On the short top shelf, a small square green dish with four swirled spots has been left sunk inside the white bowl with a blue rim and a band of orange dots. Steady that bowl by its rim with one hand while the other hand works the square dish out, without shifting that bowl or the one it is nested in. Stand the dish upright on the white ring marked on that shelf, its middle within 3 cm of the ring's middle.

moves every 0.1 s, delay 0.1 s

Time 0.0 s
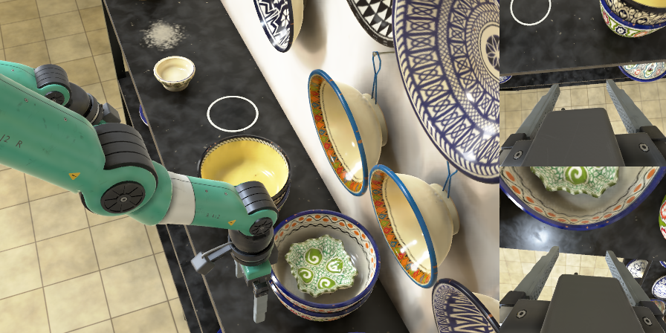C549 R500736379500600500535500406080e460632363 L442735460545588517535500406080e368644432

hold
R500501500500500499500 L500496500
R500502500501500498500 L501489500500500499500
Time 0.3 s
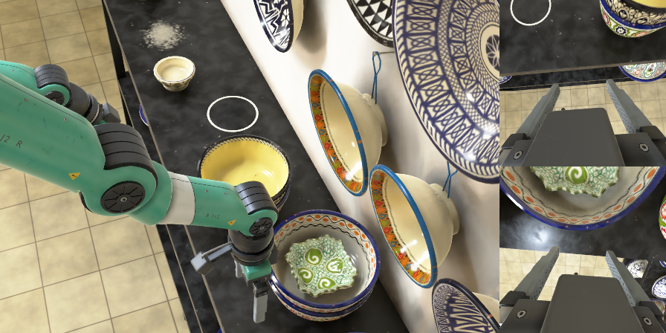C549 R500736379500600500535500406080e460632363 L442735460545588517535500406080e368644432

R500504500502500495500 L502475500501500498500
R500505500504500491500 L504460500501500496493
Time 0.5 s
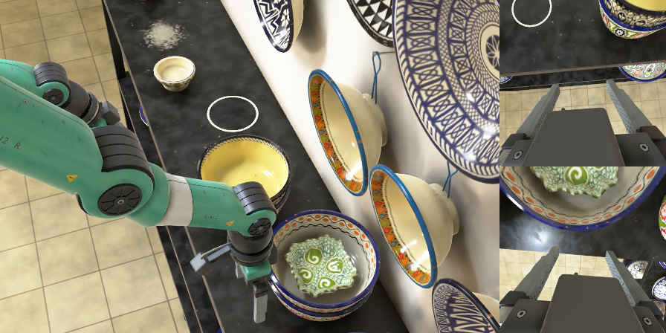C549 R500736379501600500535500406080e460632362 L442733460545587517535500406080e367644432

R500503500505500487500 L516454499501500494500
R500497500506500484500 L533457497500501493493
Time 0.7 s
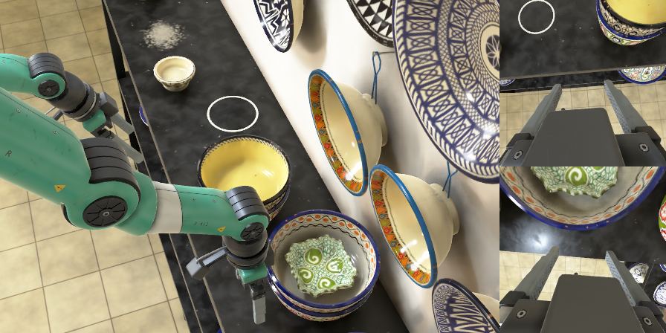C549 R501737379507600503535500406080e455635360 L443725460547586518535500406073e364643431

R501488500507500482500 L552466494499502492500
R501479500507500481500 L562474490498502492493
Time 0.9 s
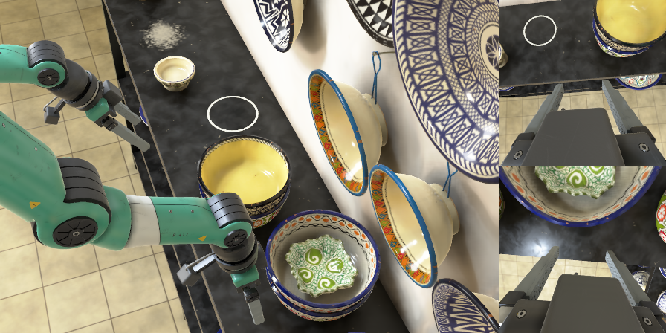C549 R500737379516598507535501406080e447640357 L449718459551584517534499406066e362643431

R501471500507500481500 L565479485497502492500
R501463500507500481495 L564479481496502492493
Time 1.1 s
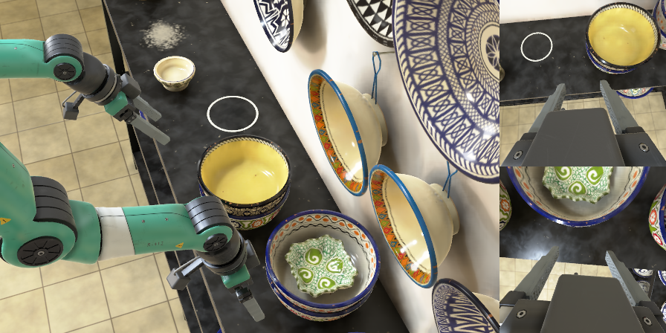C549 R500733379527596511535501406080e437644353 L460714458555582516533496406059e367644434

R506456500508501482500 L563477477496503492500
R513451500508503483485 L560475474496503492494
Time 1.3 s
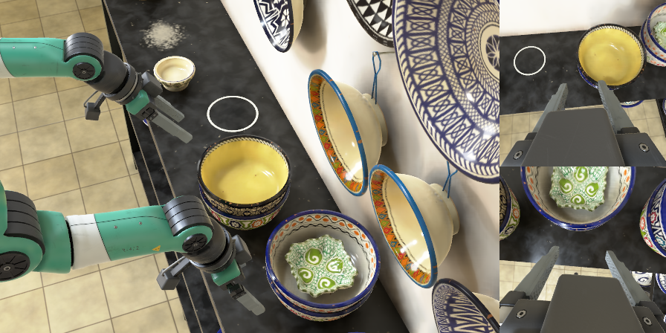C549 R501726379538591515535501406080e428646349 L471710455559579514532492405052e375646437

R524450499509506484500 L558474470495503492500
R533453498509508486476 L555472468495502493494
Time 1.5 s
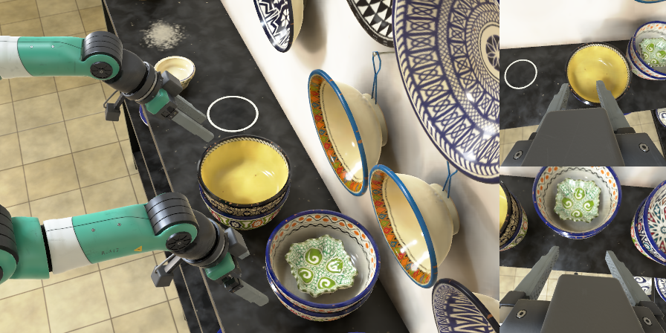C549 R503717379547586519534503406080e421646346 L482706451563577511530489405046e382646438

R538455496509510488500 L553471464494502493500
R541455495509510489471 L550469462495502493494
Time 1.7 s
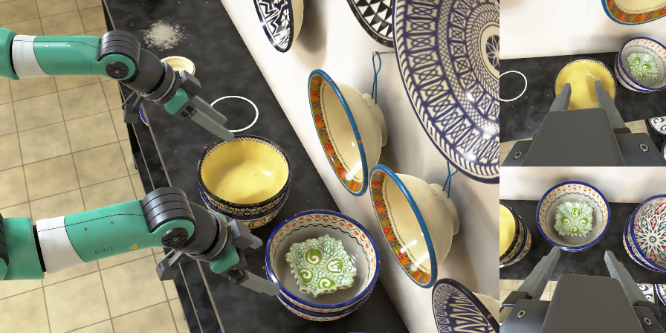C549 R509709379554581522529506405069e419646345 L492701445567574508528485405040e389646439

R539454493508510489500 L547468459494503493500
R537454491508510489490 L544466457494503494494
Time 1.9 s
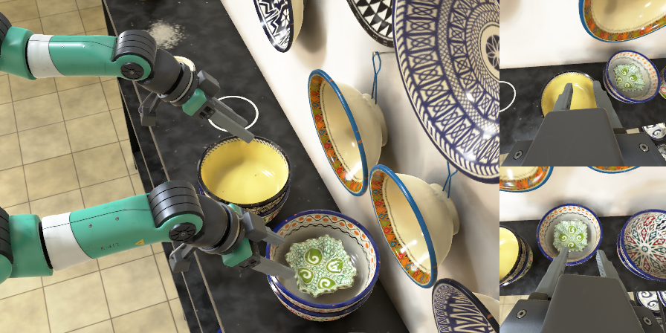C549 R516701378561576522524510403047e421646345 L501696439570571505526481405034e396645438

R535453489508510489500 L541465455493503494500
R534453487508509489493 L539464454493503494496
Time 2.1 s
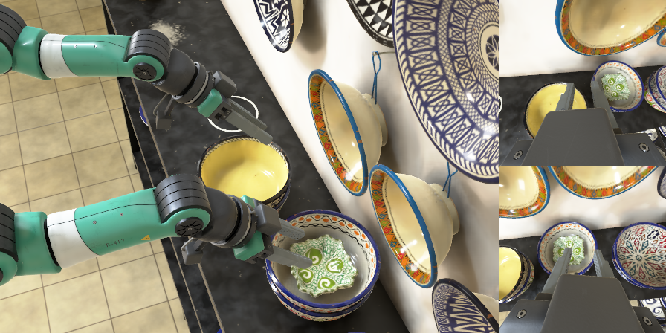C549 R522693377567571522518513403037e422646346 L509690431573569501524476406028e402644437

R530455487508508490500 L534465454493503495500
R526458488507507490500 L529466456494503495500
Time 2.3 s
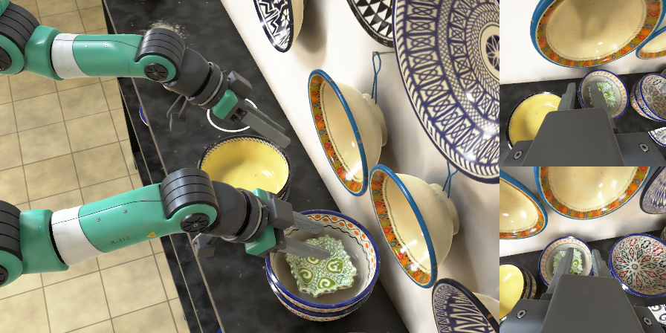C549 R528685375572566522514517402030e424646346 L516683423575566497521472406024e408642435

R519467490506506492500 L522471463495502496500
R512477492504504494500 L516479472496501497500
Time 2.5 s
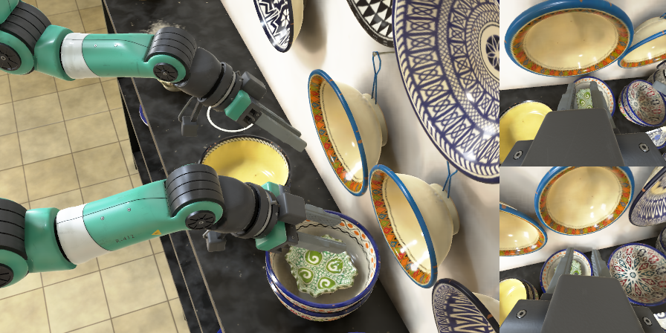C549 R533678373577561521511521403030e426646347 L521677416577564494519468407024e413640433

R507487495502503497500 L510487483
R503494498501501498497 L504493492499501499497
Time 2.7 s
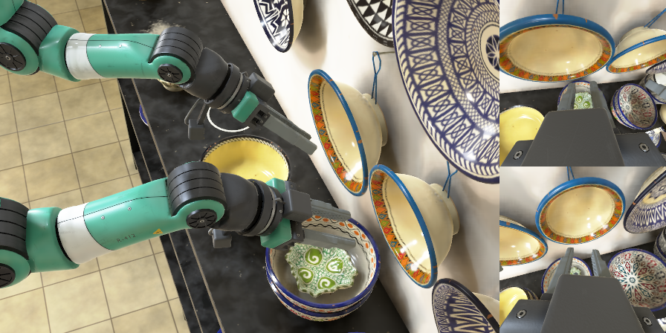C549 R535674372579558521509523403030e427646347 L524674411578562492518466408024e416639431

R501498500 L501498498500501500497
R500500500500500500500 L500500500500501500497
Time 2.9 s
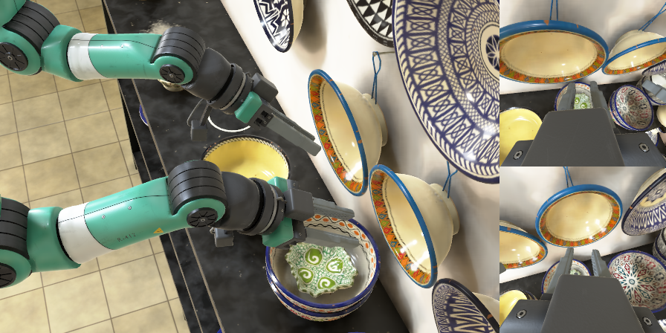C549 R535673371580557521509523403030e427646347 L525673410578562492518465408023e417638430

hold
R500500500
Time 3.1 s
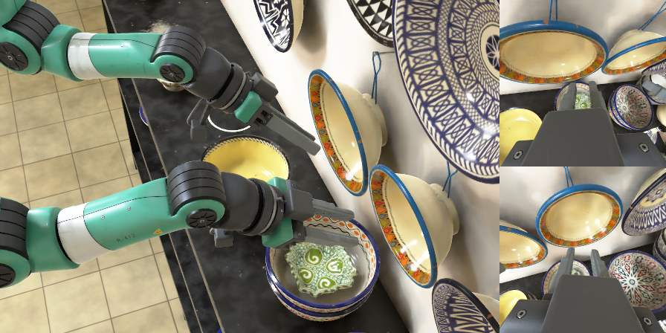C549 R535673371580557521509523403027e427646347 L525673410578562491517465408021e418638430

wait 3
R500503500e500503500 L500503500e500503500
R500509500e500509500 L500509500e500509500
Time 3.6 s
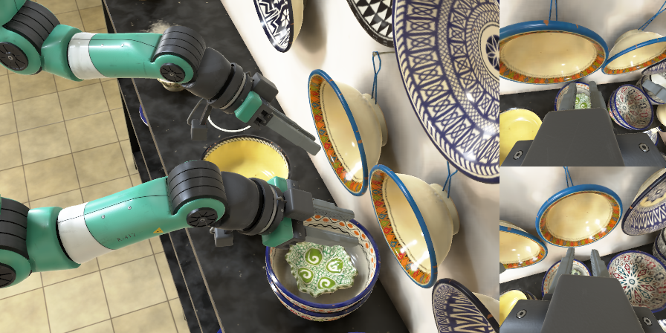C549 R535673371580557521509523403027e427646347 L525673410578562491517465408021e418638430

R500516500e500516500 L499516500e500516500
R500522500e500522500 L499522500e500522500
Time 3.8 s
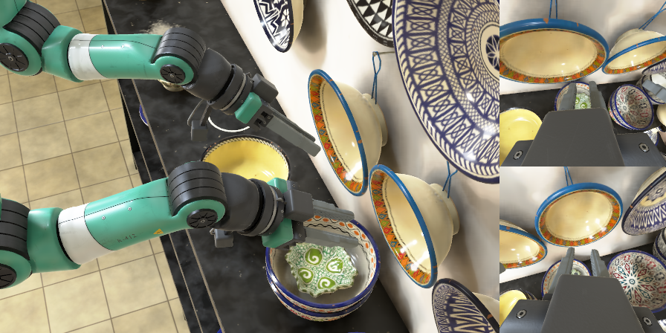C549 R535674371580557521509523403027e427647347 L525674410578562491517465408021e418639430

R500527500e499525500 L500527500e500525500
R500531500e499526500 L500531500e500526500
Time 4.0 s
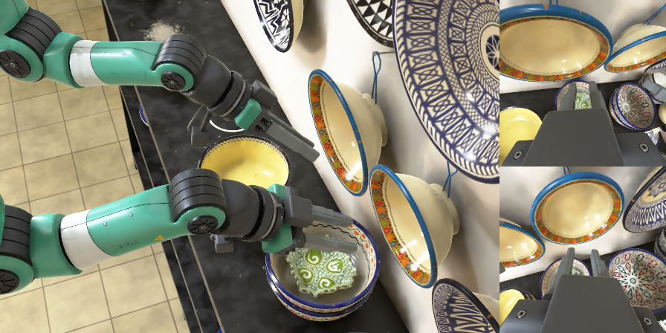C549 R535678371580557521509523403027e427650347 L525677410578562491517465408021e417643430

R500531500e499526500 L500531500e500526500
R500528500e499526500 L500528500e500526500
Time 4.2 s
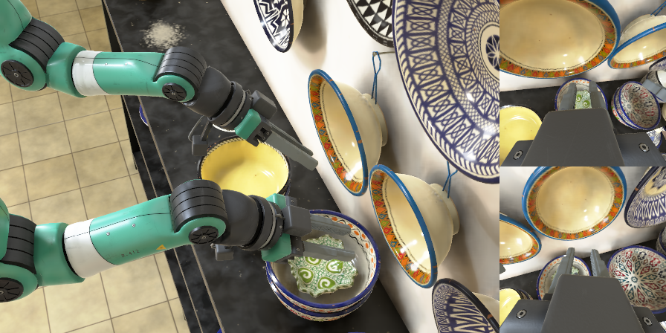C549 R535683371580557521509523403027e427655347 L525683410578562491517465408021e417647430

R500526500e500526500 L500526500e500526500
R500526500e500526500 L500526500e500526500
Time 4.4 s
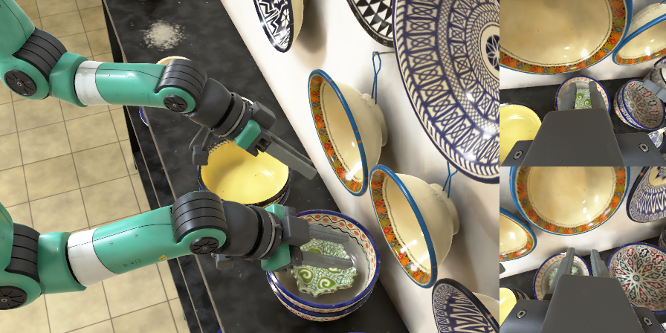C549 R535688371580557521509523403027e427659347 L525688410578562491517465408021e417652430

R500525500e500526500 L500524500e500526500
R500525500e500526500 L500525500e500526500
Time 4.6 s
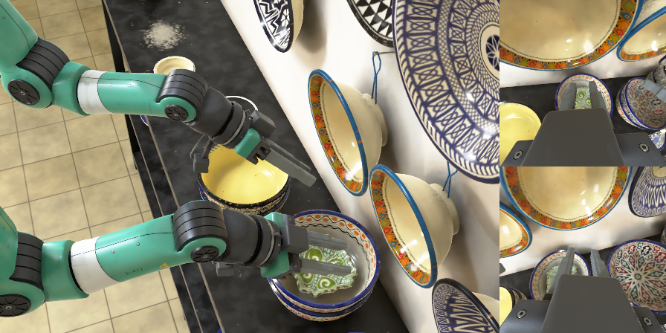C549 R535693371580557521509523403027e427664347 L525693410578562491517465408021e417656430

R500525500e500526500 L500525500e500526500
R500526500e500526500 L500526500e500526500
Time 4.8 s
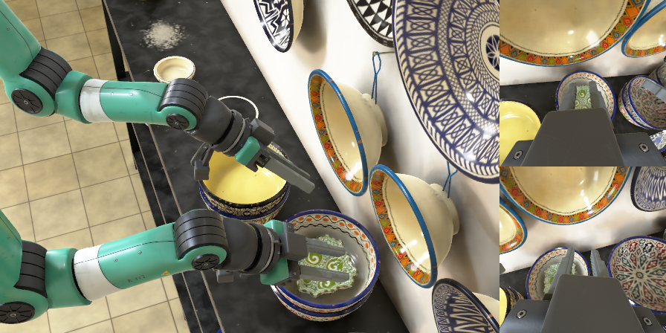C549 R535697371580557521509523403027e427669347 L525697410578562491517465408021e417661430

R500526500e500526500 L500526500e500526500
R500525500e500526500 L500526500e500526500
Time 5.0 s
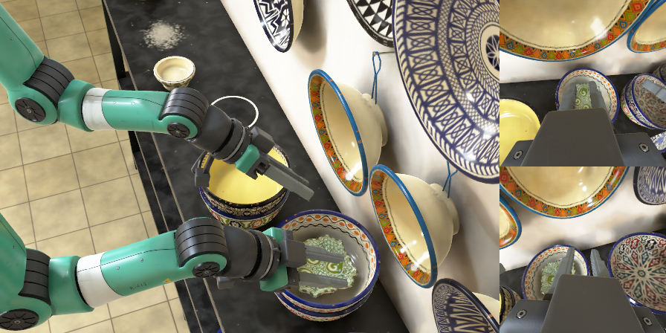C549 R535702371580557521509523403027e427673347 L525702410578562491517465408021e417666430

R500526500e500526500 L500526500e500526500
R500526500e500526500 L500526500e500526500
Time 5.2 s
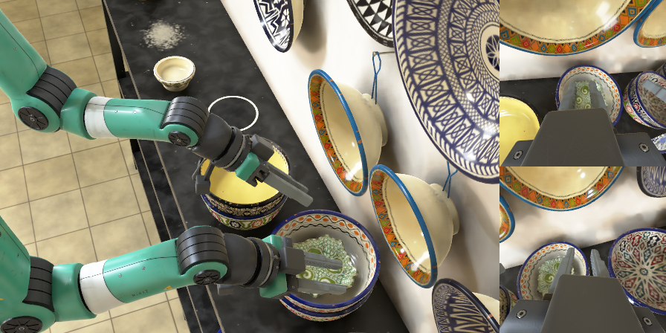C549 R535707371580557521509523403027e427678347 L525706410578562491517465408021e417670430

R500526500e500526500 L500526500e500526500
R500525500e500526500 L500526500e500526500
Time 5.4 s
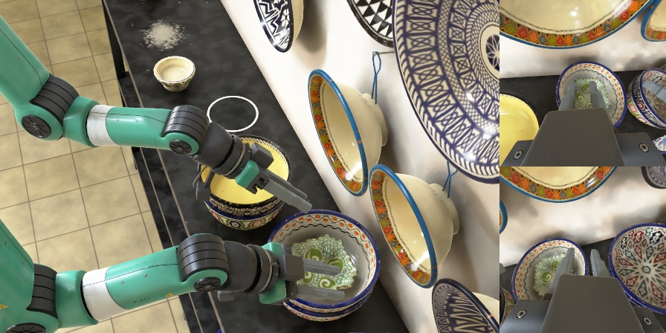C549 R535711371580557521509523403027e427682346 L525711410578562491517465408021e417675430

R500524500e500526500 L500524500e500526500
R500521500e501526500 L500521500e501526500
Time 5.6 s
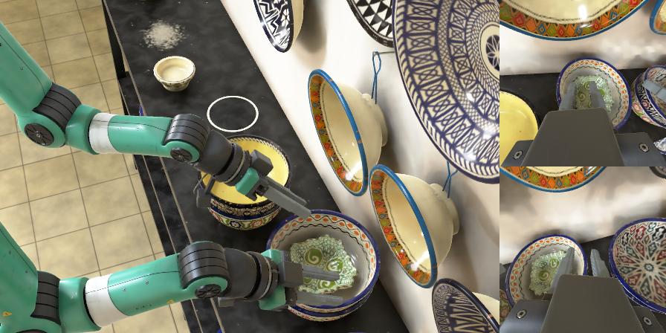C549 R535716371580557521509523403027e427687347 L525716410578562491517465408021e417679430

R500515500e501522500 L500515500e501521500
R500508500
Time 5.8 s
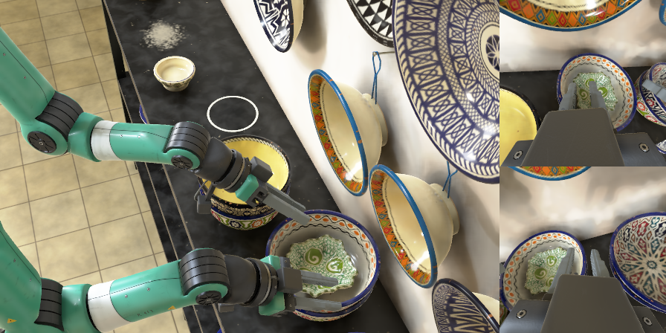C549 R535720371580557521509523403027e427691347 L524720410578562491517465408021e417684430

hold
hold
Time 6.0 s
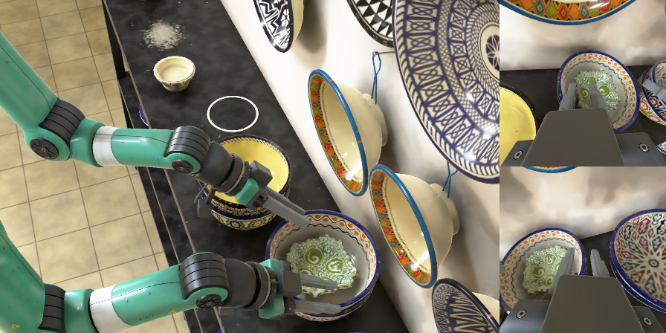C549 R535722371580557521509523403027e427695347 L525721410578562491517465408021e417687430

hold
hold
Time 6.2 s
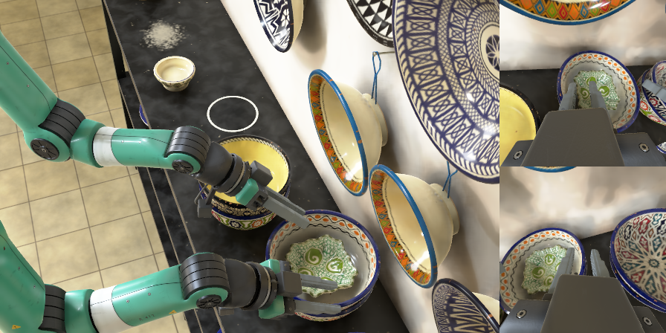C549 R535722371580557521509523403027e427695347 L525721410578562491517465408021e417687430

R500506501500500502500 L502504500500499501500
R501512502501500504500 L504508501501498502500
R503518503501499505500 L509516501503496505500
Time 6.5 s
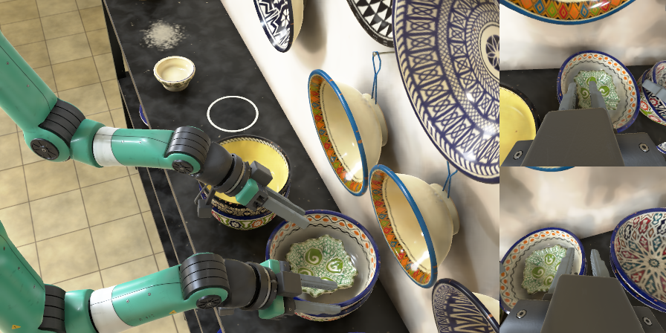C549 R535722371579557521508523403027e427694347 L525722410578562491517465408021e418687430

R504521504501499506500 L513522500506495507500
R504520504500499505500 L516527500507494508500
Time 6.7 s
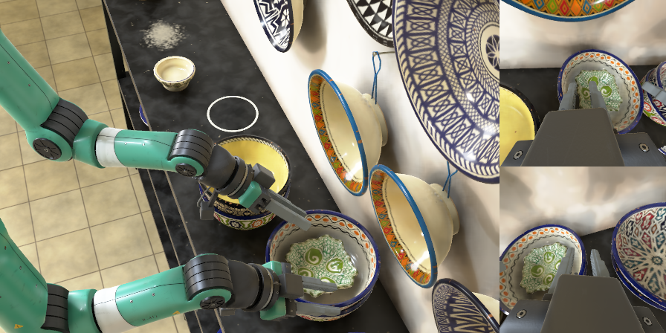C549 R535725372578560521508524403027e428694347 L526724410577564493520467408021e420686429

R504517504500499504500 L516528500507494508500
R504514503500499503500 L512527500506495508500
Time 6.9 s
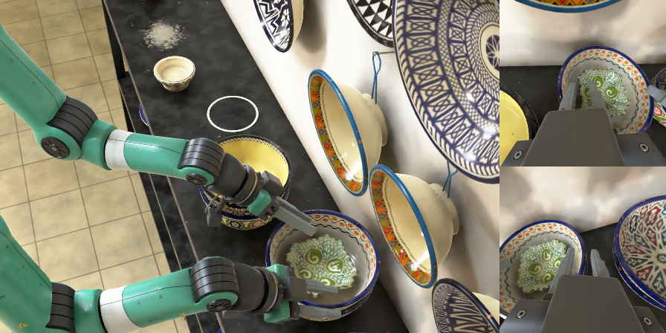C549 R536729373575562522508524403027e430694347 L529729410574568499525472407021e425682427

R504512503500500502480 L508523498505497507500
R503508502500500502500 L505518497504499505500
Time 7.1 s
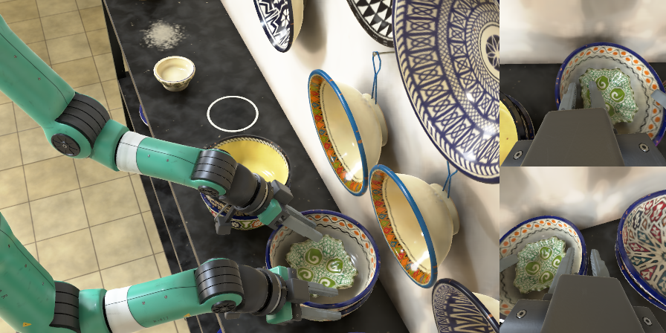C549 R537731373574564522508524403027e432694347 L531734411570571504529476407021e431678425

R500504501 L502514497503500504500
L500512498502500503500
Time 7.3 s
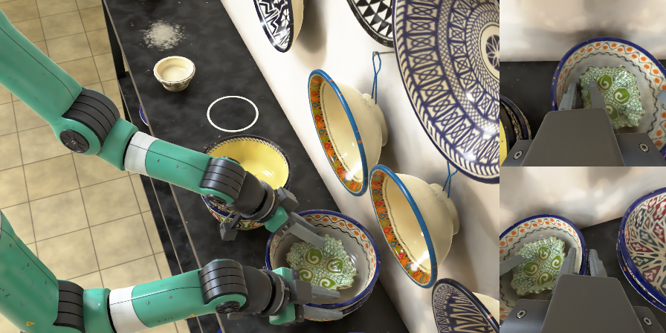C549 R538733374573564522507524403015e433694348 L532737410568573507531480407021e435674423

L500509498501500503500
L500506498
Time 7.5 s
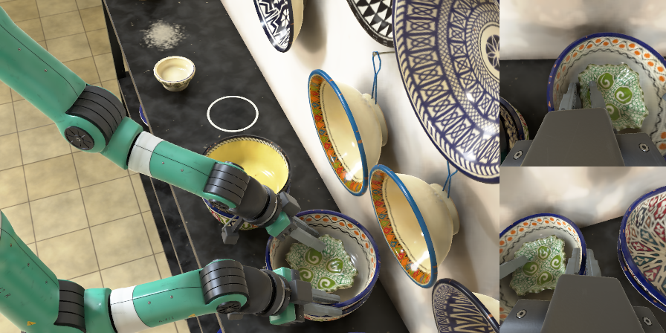C549 R538733374573565522508524403009e433694348 L533739410566575508531482407021e437671422

R500500500500500500497 L500503499
hold
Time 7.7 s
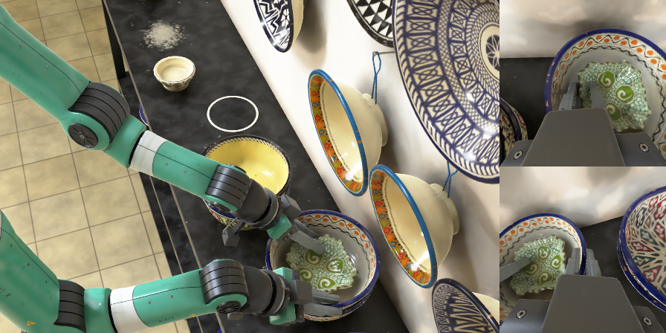C549 R538733374573565522508524403009e433694348 L533740409565576508532482407021e439669421

L499501500500500500479
hold
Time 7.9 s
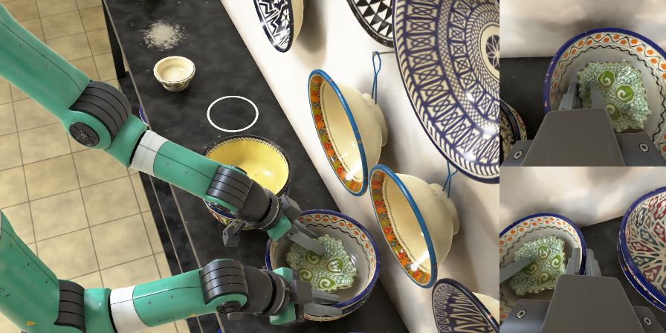C549 R538733374573565522508524403009e433694348 L533741409565576508531482407021e440668421

L500500500
hold
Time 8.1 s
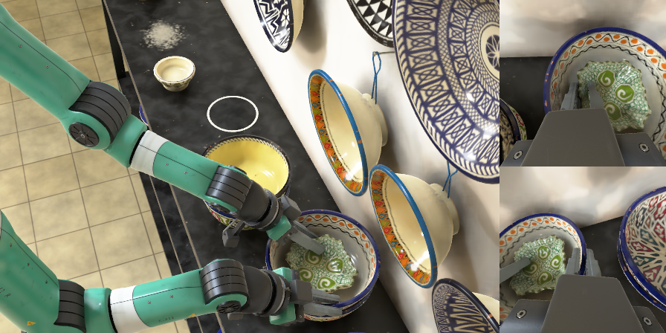C549 R538733374573565522508524403009e433694348 L533740409565575508531482407015e440668421

hold
hold
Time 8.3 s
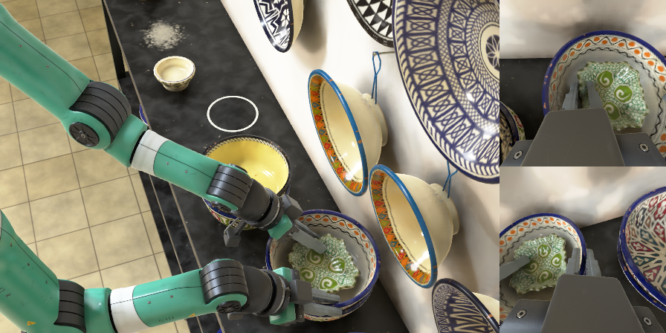C549 R538733374573565522508524403009e433694348 L533740409566575507531481407014e439668421

L497503502
hold
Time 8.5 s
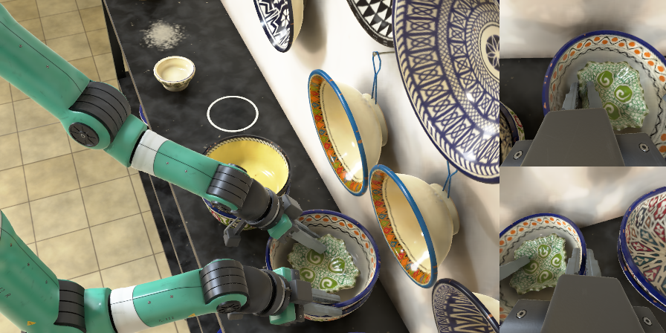C549 R538733374573565522508524403009e433694348 L533740409566575506531480407014e439669421

hold
hold
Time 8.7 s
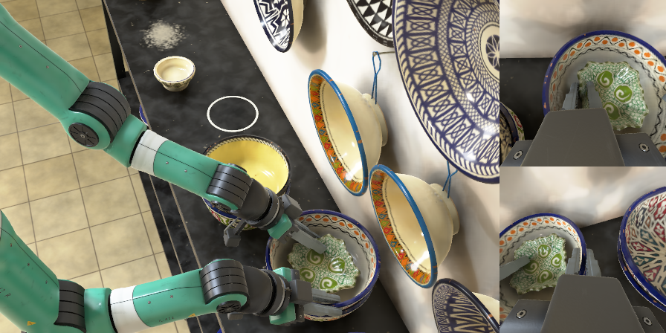C549 R538733374573565522508524403009e433694348 L533740409566575506531480407014e439669421

L497502502501500501500
L498500502498500500500
L498498502494500499500
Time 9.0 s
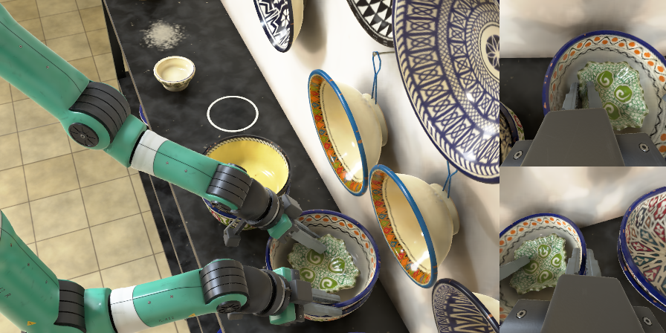C549 R538733374573565522508524403009e433694348 L533740409566575506531480407014e439669421

L498496502490499498500
L498494502486499497500
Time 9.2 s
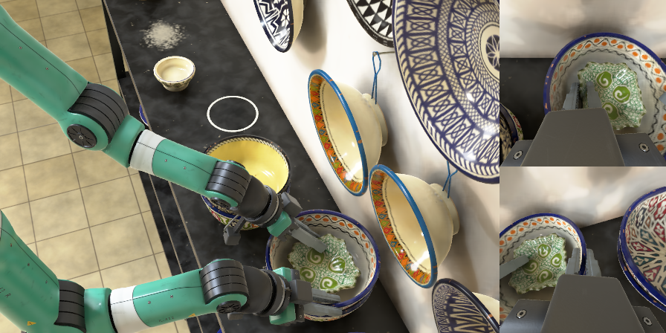C549 R538733374573565522508524403009e433694348 L534739409567574503531475408012e437672423

L499493502484499496500
R500500500501500500500 L500490502483499495500
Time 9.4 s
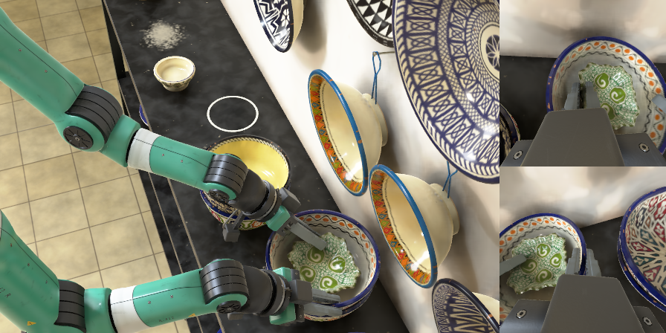C549 R538733374573565522508524403009e433694348 L533738409569572497531467411009e434675426

L502483501483499494500
L501475501486499495500
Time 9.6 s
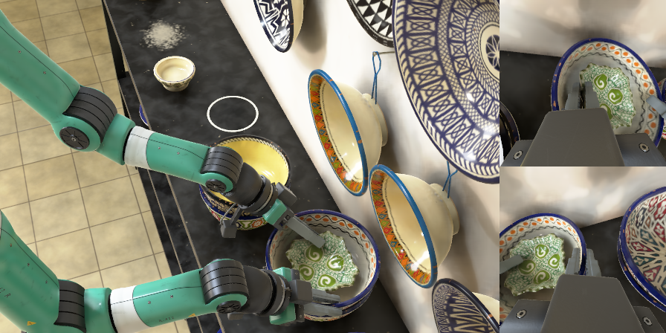C549 R538733374573565522508524403009e433694348 L533737409571569490530457415008e432678428

L498469501490499497500
L493464502493497497500
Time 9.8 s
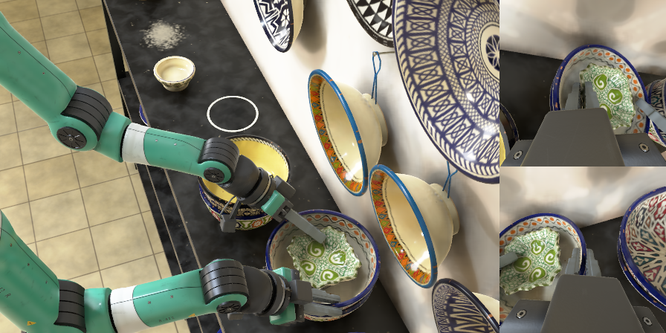C549 R538733374573565522508524403009e433694348 L533733410574566484529448419007e429680430

L486464503494495496500
L478469504494492494500
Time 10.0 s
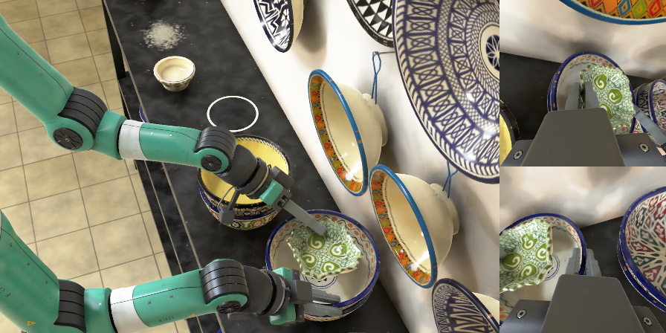C549 R538733374573565522508524403009e433694348 L532727410575564482529444422007e426682431

L473475504493490492500
L475483503494491493500
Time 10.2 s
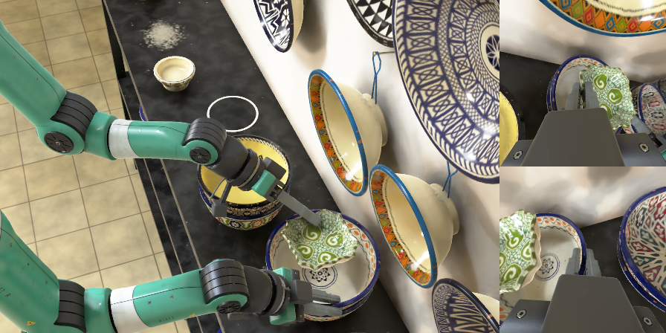C549 R538733374573565522508524403009e433694348 L530722410576562482530442424007e421685432

L481489502496494495500
L490494501498497497500
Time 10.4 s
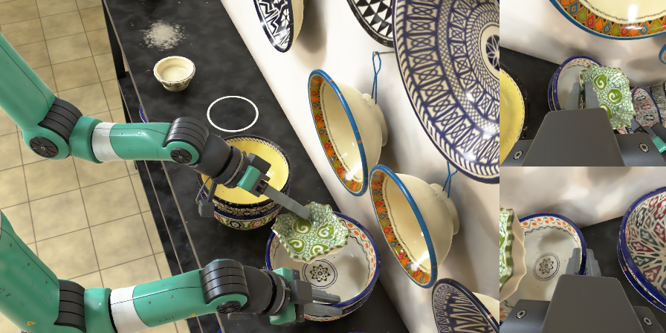C549 R538733374573565522508524403009e433694348 L524718411581557486532437429007e414688432

hold
hold
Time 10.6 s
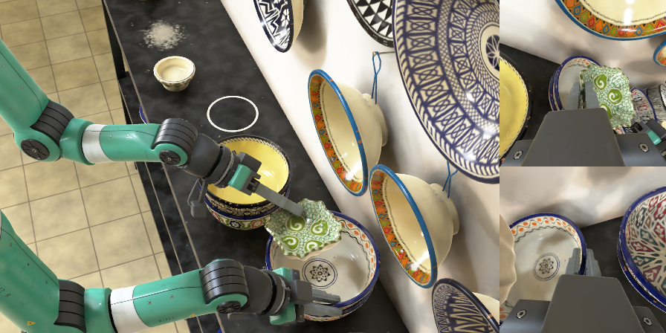C549 R538733374573565522508524403009e433694348 L521716411582555487532435431007e412690432

L500500500499500500500
hold
hold
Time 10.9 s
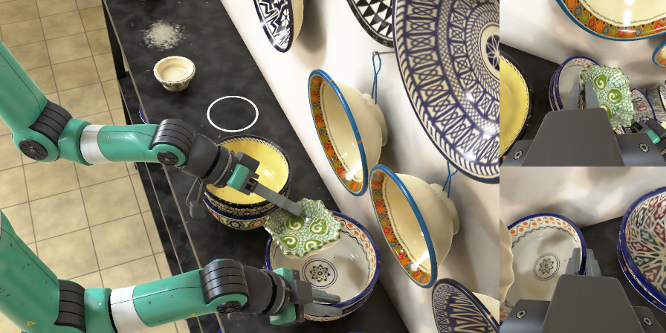C549 R538733374573565522508524403009e433694348 L521716411583555487532435431007e411690432

R500500500501500500519 L498499507499499500500
R499499500 L495500515499497499500
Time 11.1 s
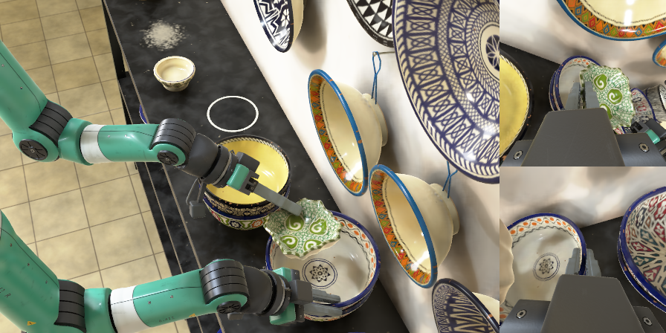C549 R538733374573565522508524403009e433694348 L521716411583555487532435431007e411690433

R498496499501500499500 L490500531500494499500
R497491498500500498500 L485500544500491499500
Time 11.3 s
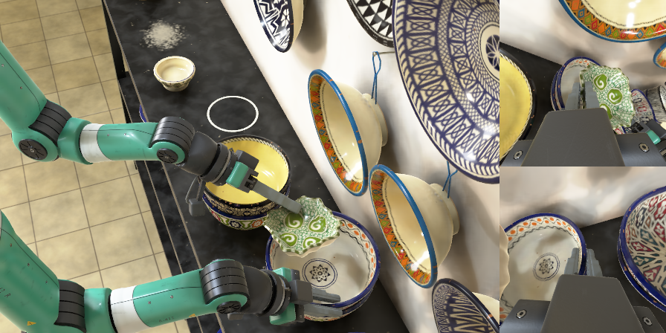C549 R538733374573565522508524403019e433694348 L521716413583555488533435432007e410690433

R494483495499501496500 L481499556500489500500
R492478492499502495500 L479499563499487500500
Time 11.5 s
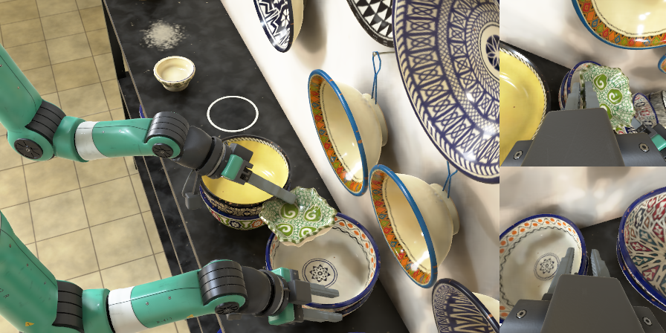C549 R537732373574564522508525403028e432694348 L518717420584554492536435433007e407691435

R492480491498502495500 L478500566499487499500
R494487491498502496500 L477500567500486499500
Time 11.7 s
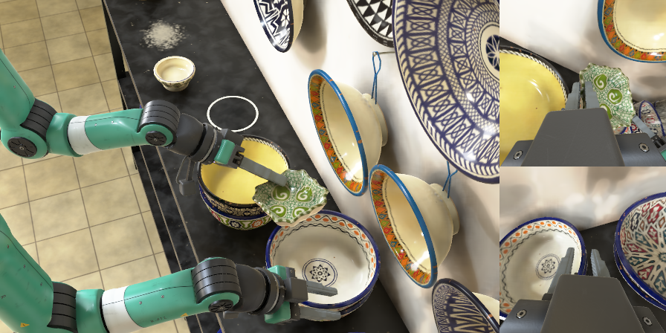C549 R536728372576562521508524403028e430694347 L514716431584554497541434436007e403693437

R497494494498501498500 L477500567500486499500
L477499567500486499500
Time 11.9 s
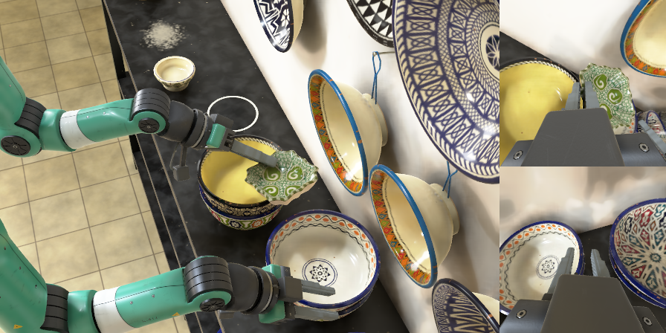C549 R534725370577560520507522403028e427694347 L510717442584554504545434440007e398694439

R500499499 L478499567500486499500
L477499568500486500500
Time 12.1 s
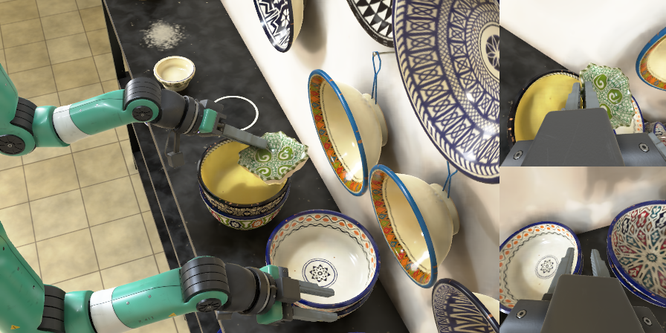C549 R534725370578560519507522403028e427695346 L505717454584554511550434444007e394694440

L477500568500486500500
L477500568500486499500
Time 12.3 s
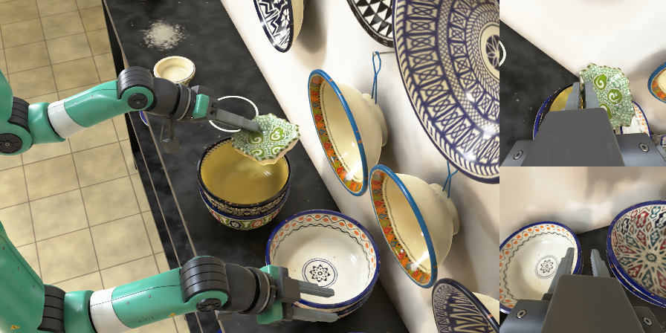C549 R534725370578560519507521403028e427695346 L501717465582554518554434448007e392695440

L477500568500486499500
L476500567500486499500
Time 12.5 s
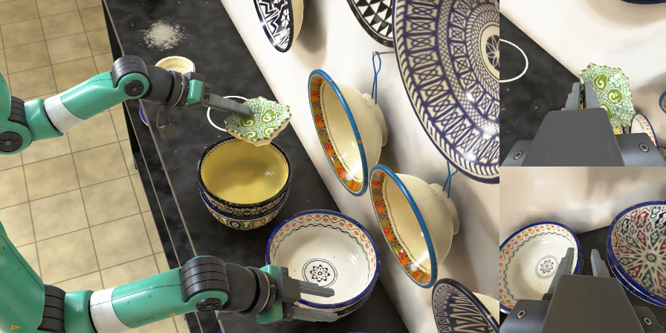C549 R534725370578560519507521403028e427695346 L496717477581554524558434453007e391695441

L476501567500487500500
L477504566500487500500
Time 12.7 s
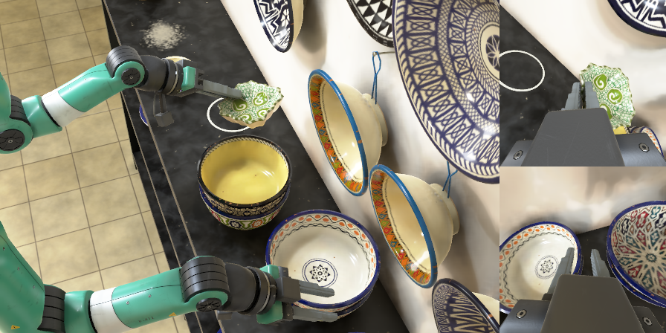C549 R534725370578560519507521403028e427695346 L492717488579554531562433458007e390695442

L479514563501488502500
L482528557501490505500
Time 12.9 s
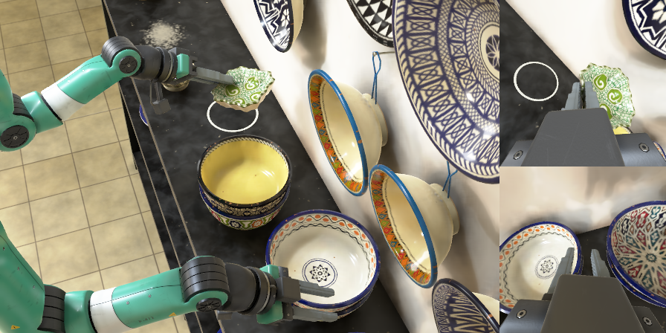C549 R534725370578560519507521403028e427695346 L487717500576554536565434462007e391694443

L486544546502494509500
L491555535502498511500
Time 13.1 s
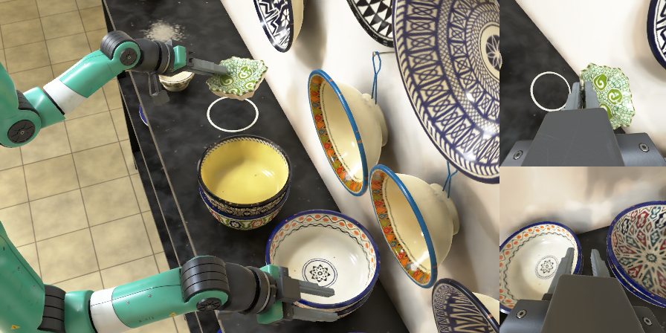C549 R534725370578560519507521403028e427695346 L484721510572555541569435466007e393694446

L494560525502500511500
L495559519501500510500
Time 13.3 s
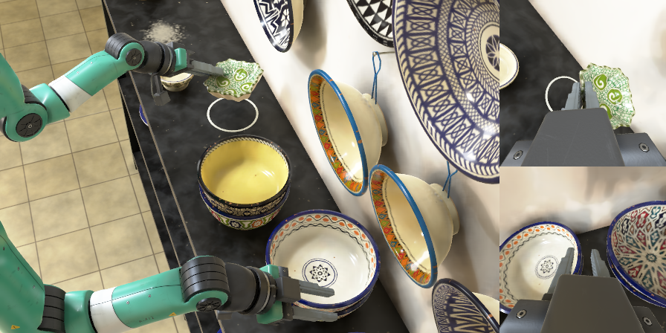C549 R534725370578560519507521403028e427695346 L482730517568559544573440467007e395693449

L496550513501500508500
L497539508
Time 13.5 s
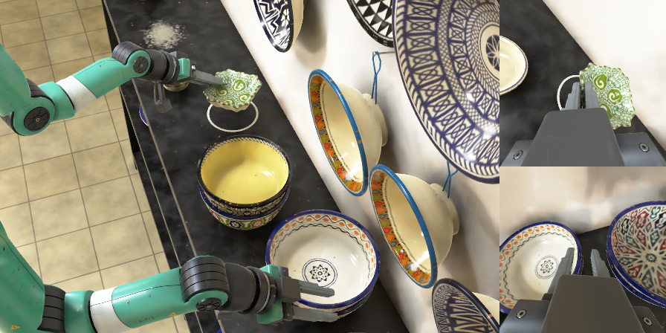C549 R534725370578560519507521403028e427695346 L481741521564563544577445467007e398693452

L498527504
L499520502
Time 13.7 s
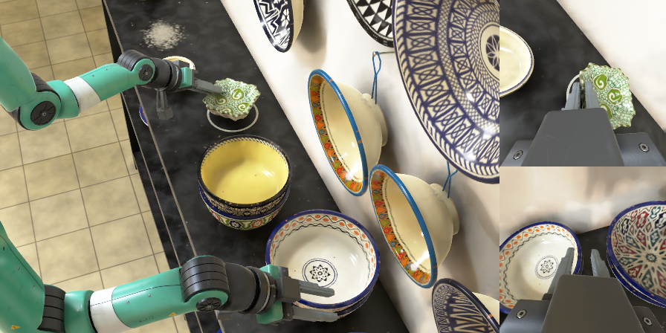C549 R534725370578560519507521403028e427695346 L480749522561565544579449466007e400692454

L499513501
L500507500
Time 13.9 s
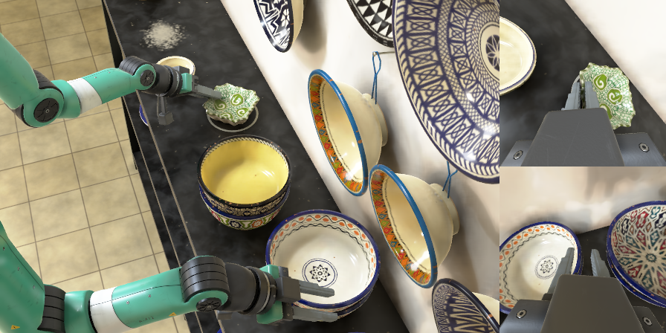C549 R534725370578560519507521403028e427695346 L480753523561566544579449466007e401691455

hold
hold
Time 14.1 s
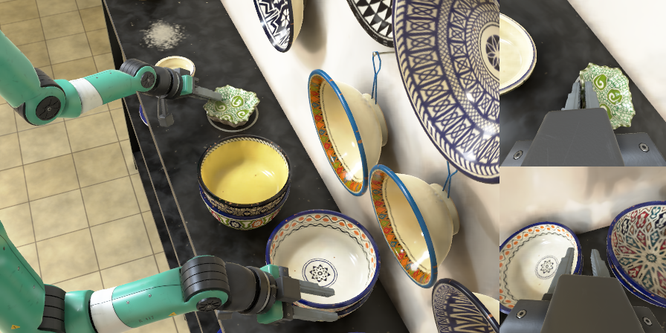C549 R534725370578560519507521403028e427694346 L480754523561565544579449466007e401691456

hold
R499499499500501499503 L499504499500500501510
R497497499500501499510
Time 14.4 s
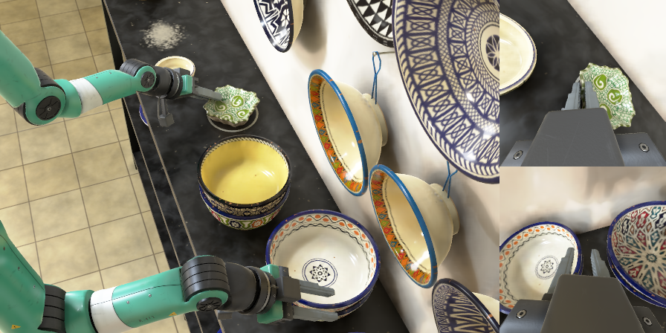C549 R534725370578560519507521403028e427694346 L480754523562565544579448466007e401691456

R494494498500501498500 L496500498
R492490498500500497513 L494492498500500500506
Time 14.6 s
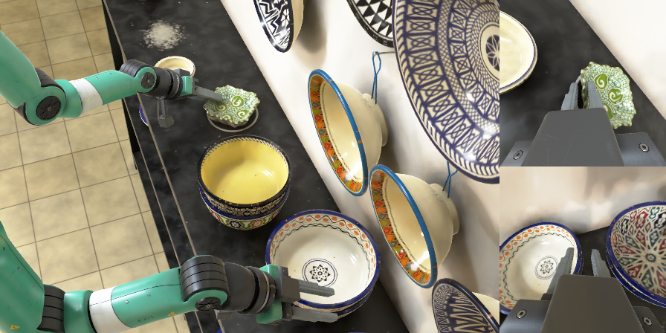C549 R534725369579559518506521402037e426695346 L480755523561566544579449466017e402691456

R489487496500501496500 L490486497
R487485495500501495508 L487481497500500501516
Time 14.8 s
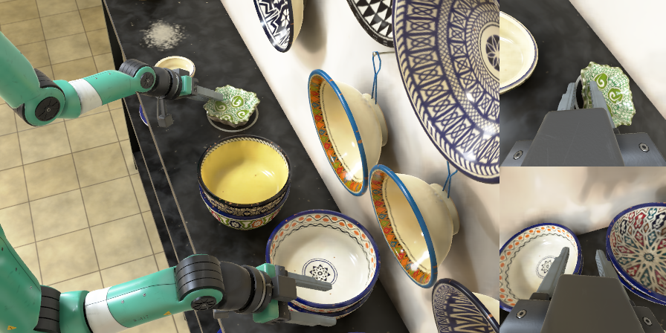C549 R533723369579558518506521403045e424695346 L479754523561566544579449466023e401691455

R488484496500501495500 L484472500501500500500
R489486496500501495500 L482464502502499499517
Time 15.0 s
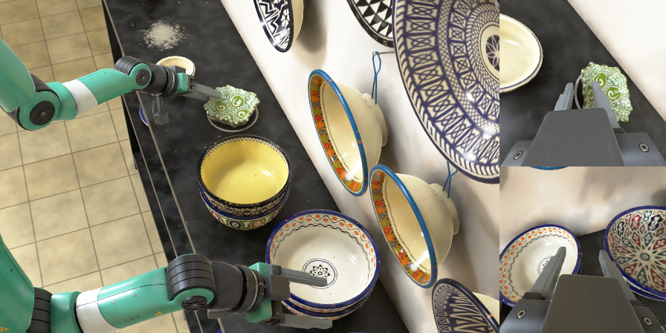C549 R531721368581556518506521402056e421695345 L477752522561566544579449466030e398692453

R492490497 L482461504502498497500
R495494498500501497500 L484462505502498497506
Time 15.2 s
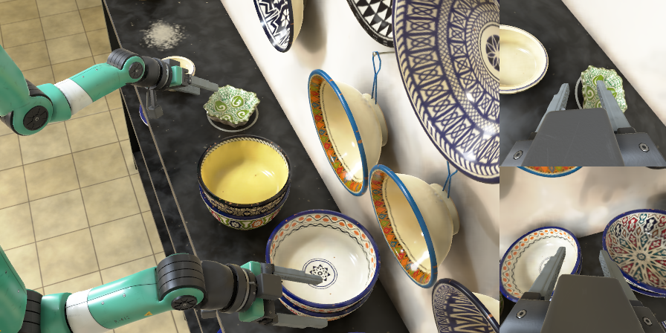C549 R528718368583553517506521402058e419695345 L474745522561565545579449466054e395693450

L488470505
R500499500500500499503 L492479504501499499500
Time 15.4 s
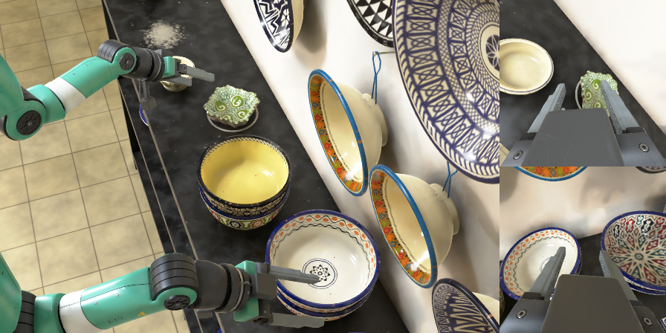C549 R527717367584552517506521402058e417695345 L471738523561564547579448467060e393694448

R500499500
L499496501
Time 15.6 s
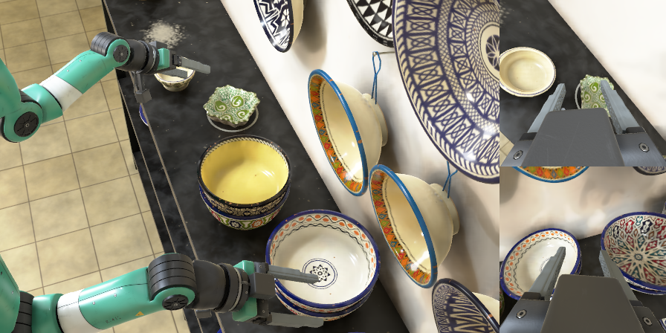C549 R527716367584551516506521402058e416695344 L469733524562563547579448467060e392694448

hold
hold
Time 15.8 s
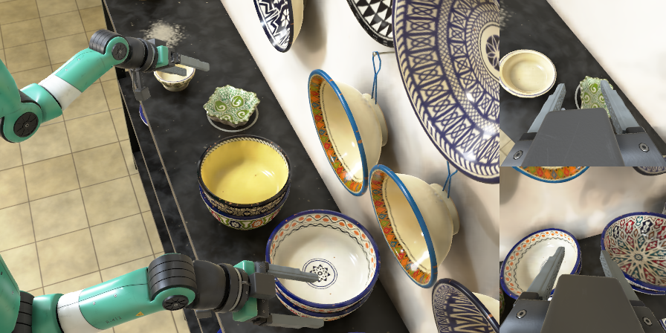C549 R527716367584551517506521402061e417695344 L468732524561563548579448467060e392694447

L500500500
hold
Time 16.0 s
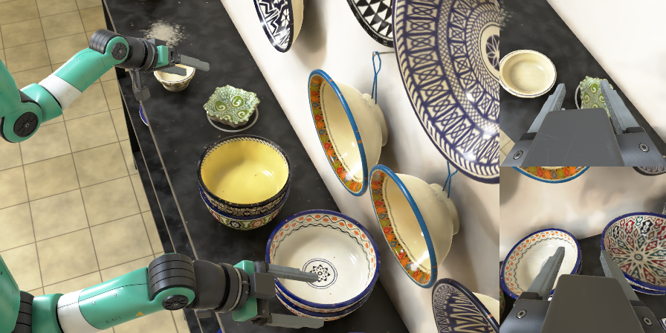C549 R527716367584551517506521402061e417695344 L468732524561563548579448467060e392694447

hold
hold
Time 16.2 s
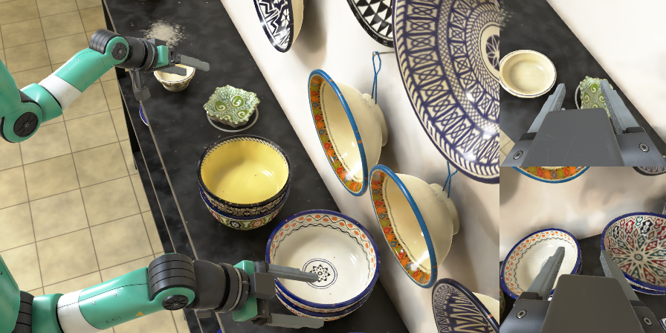C549 R527716367584551517506521402061e417695344 L468732524562563548579448467060e392694447

hold
hold
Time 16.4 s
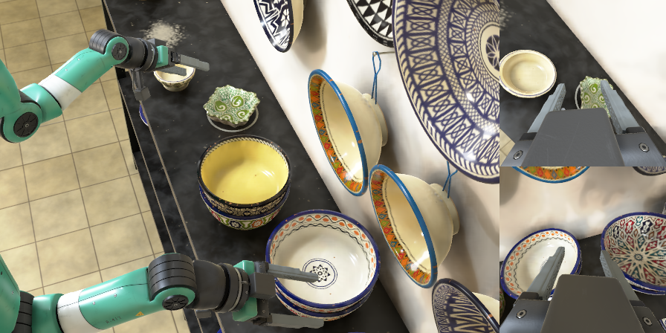C549 R527716367584551517506521402061e417695344 L468732524562563548579448467060e392694447

hold
hold
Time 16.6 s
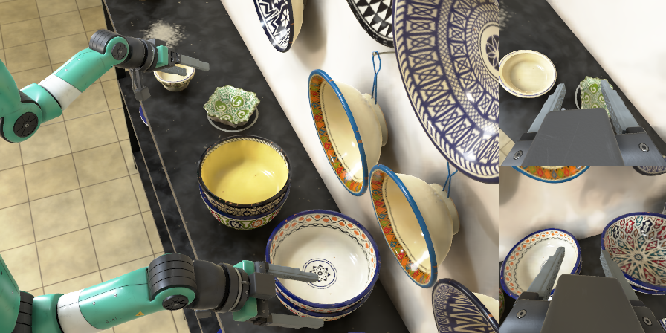C549 R527716367584551517506521402061e417695344 L468732524562563548579448467060e392694447

done
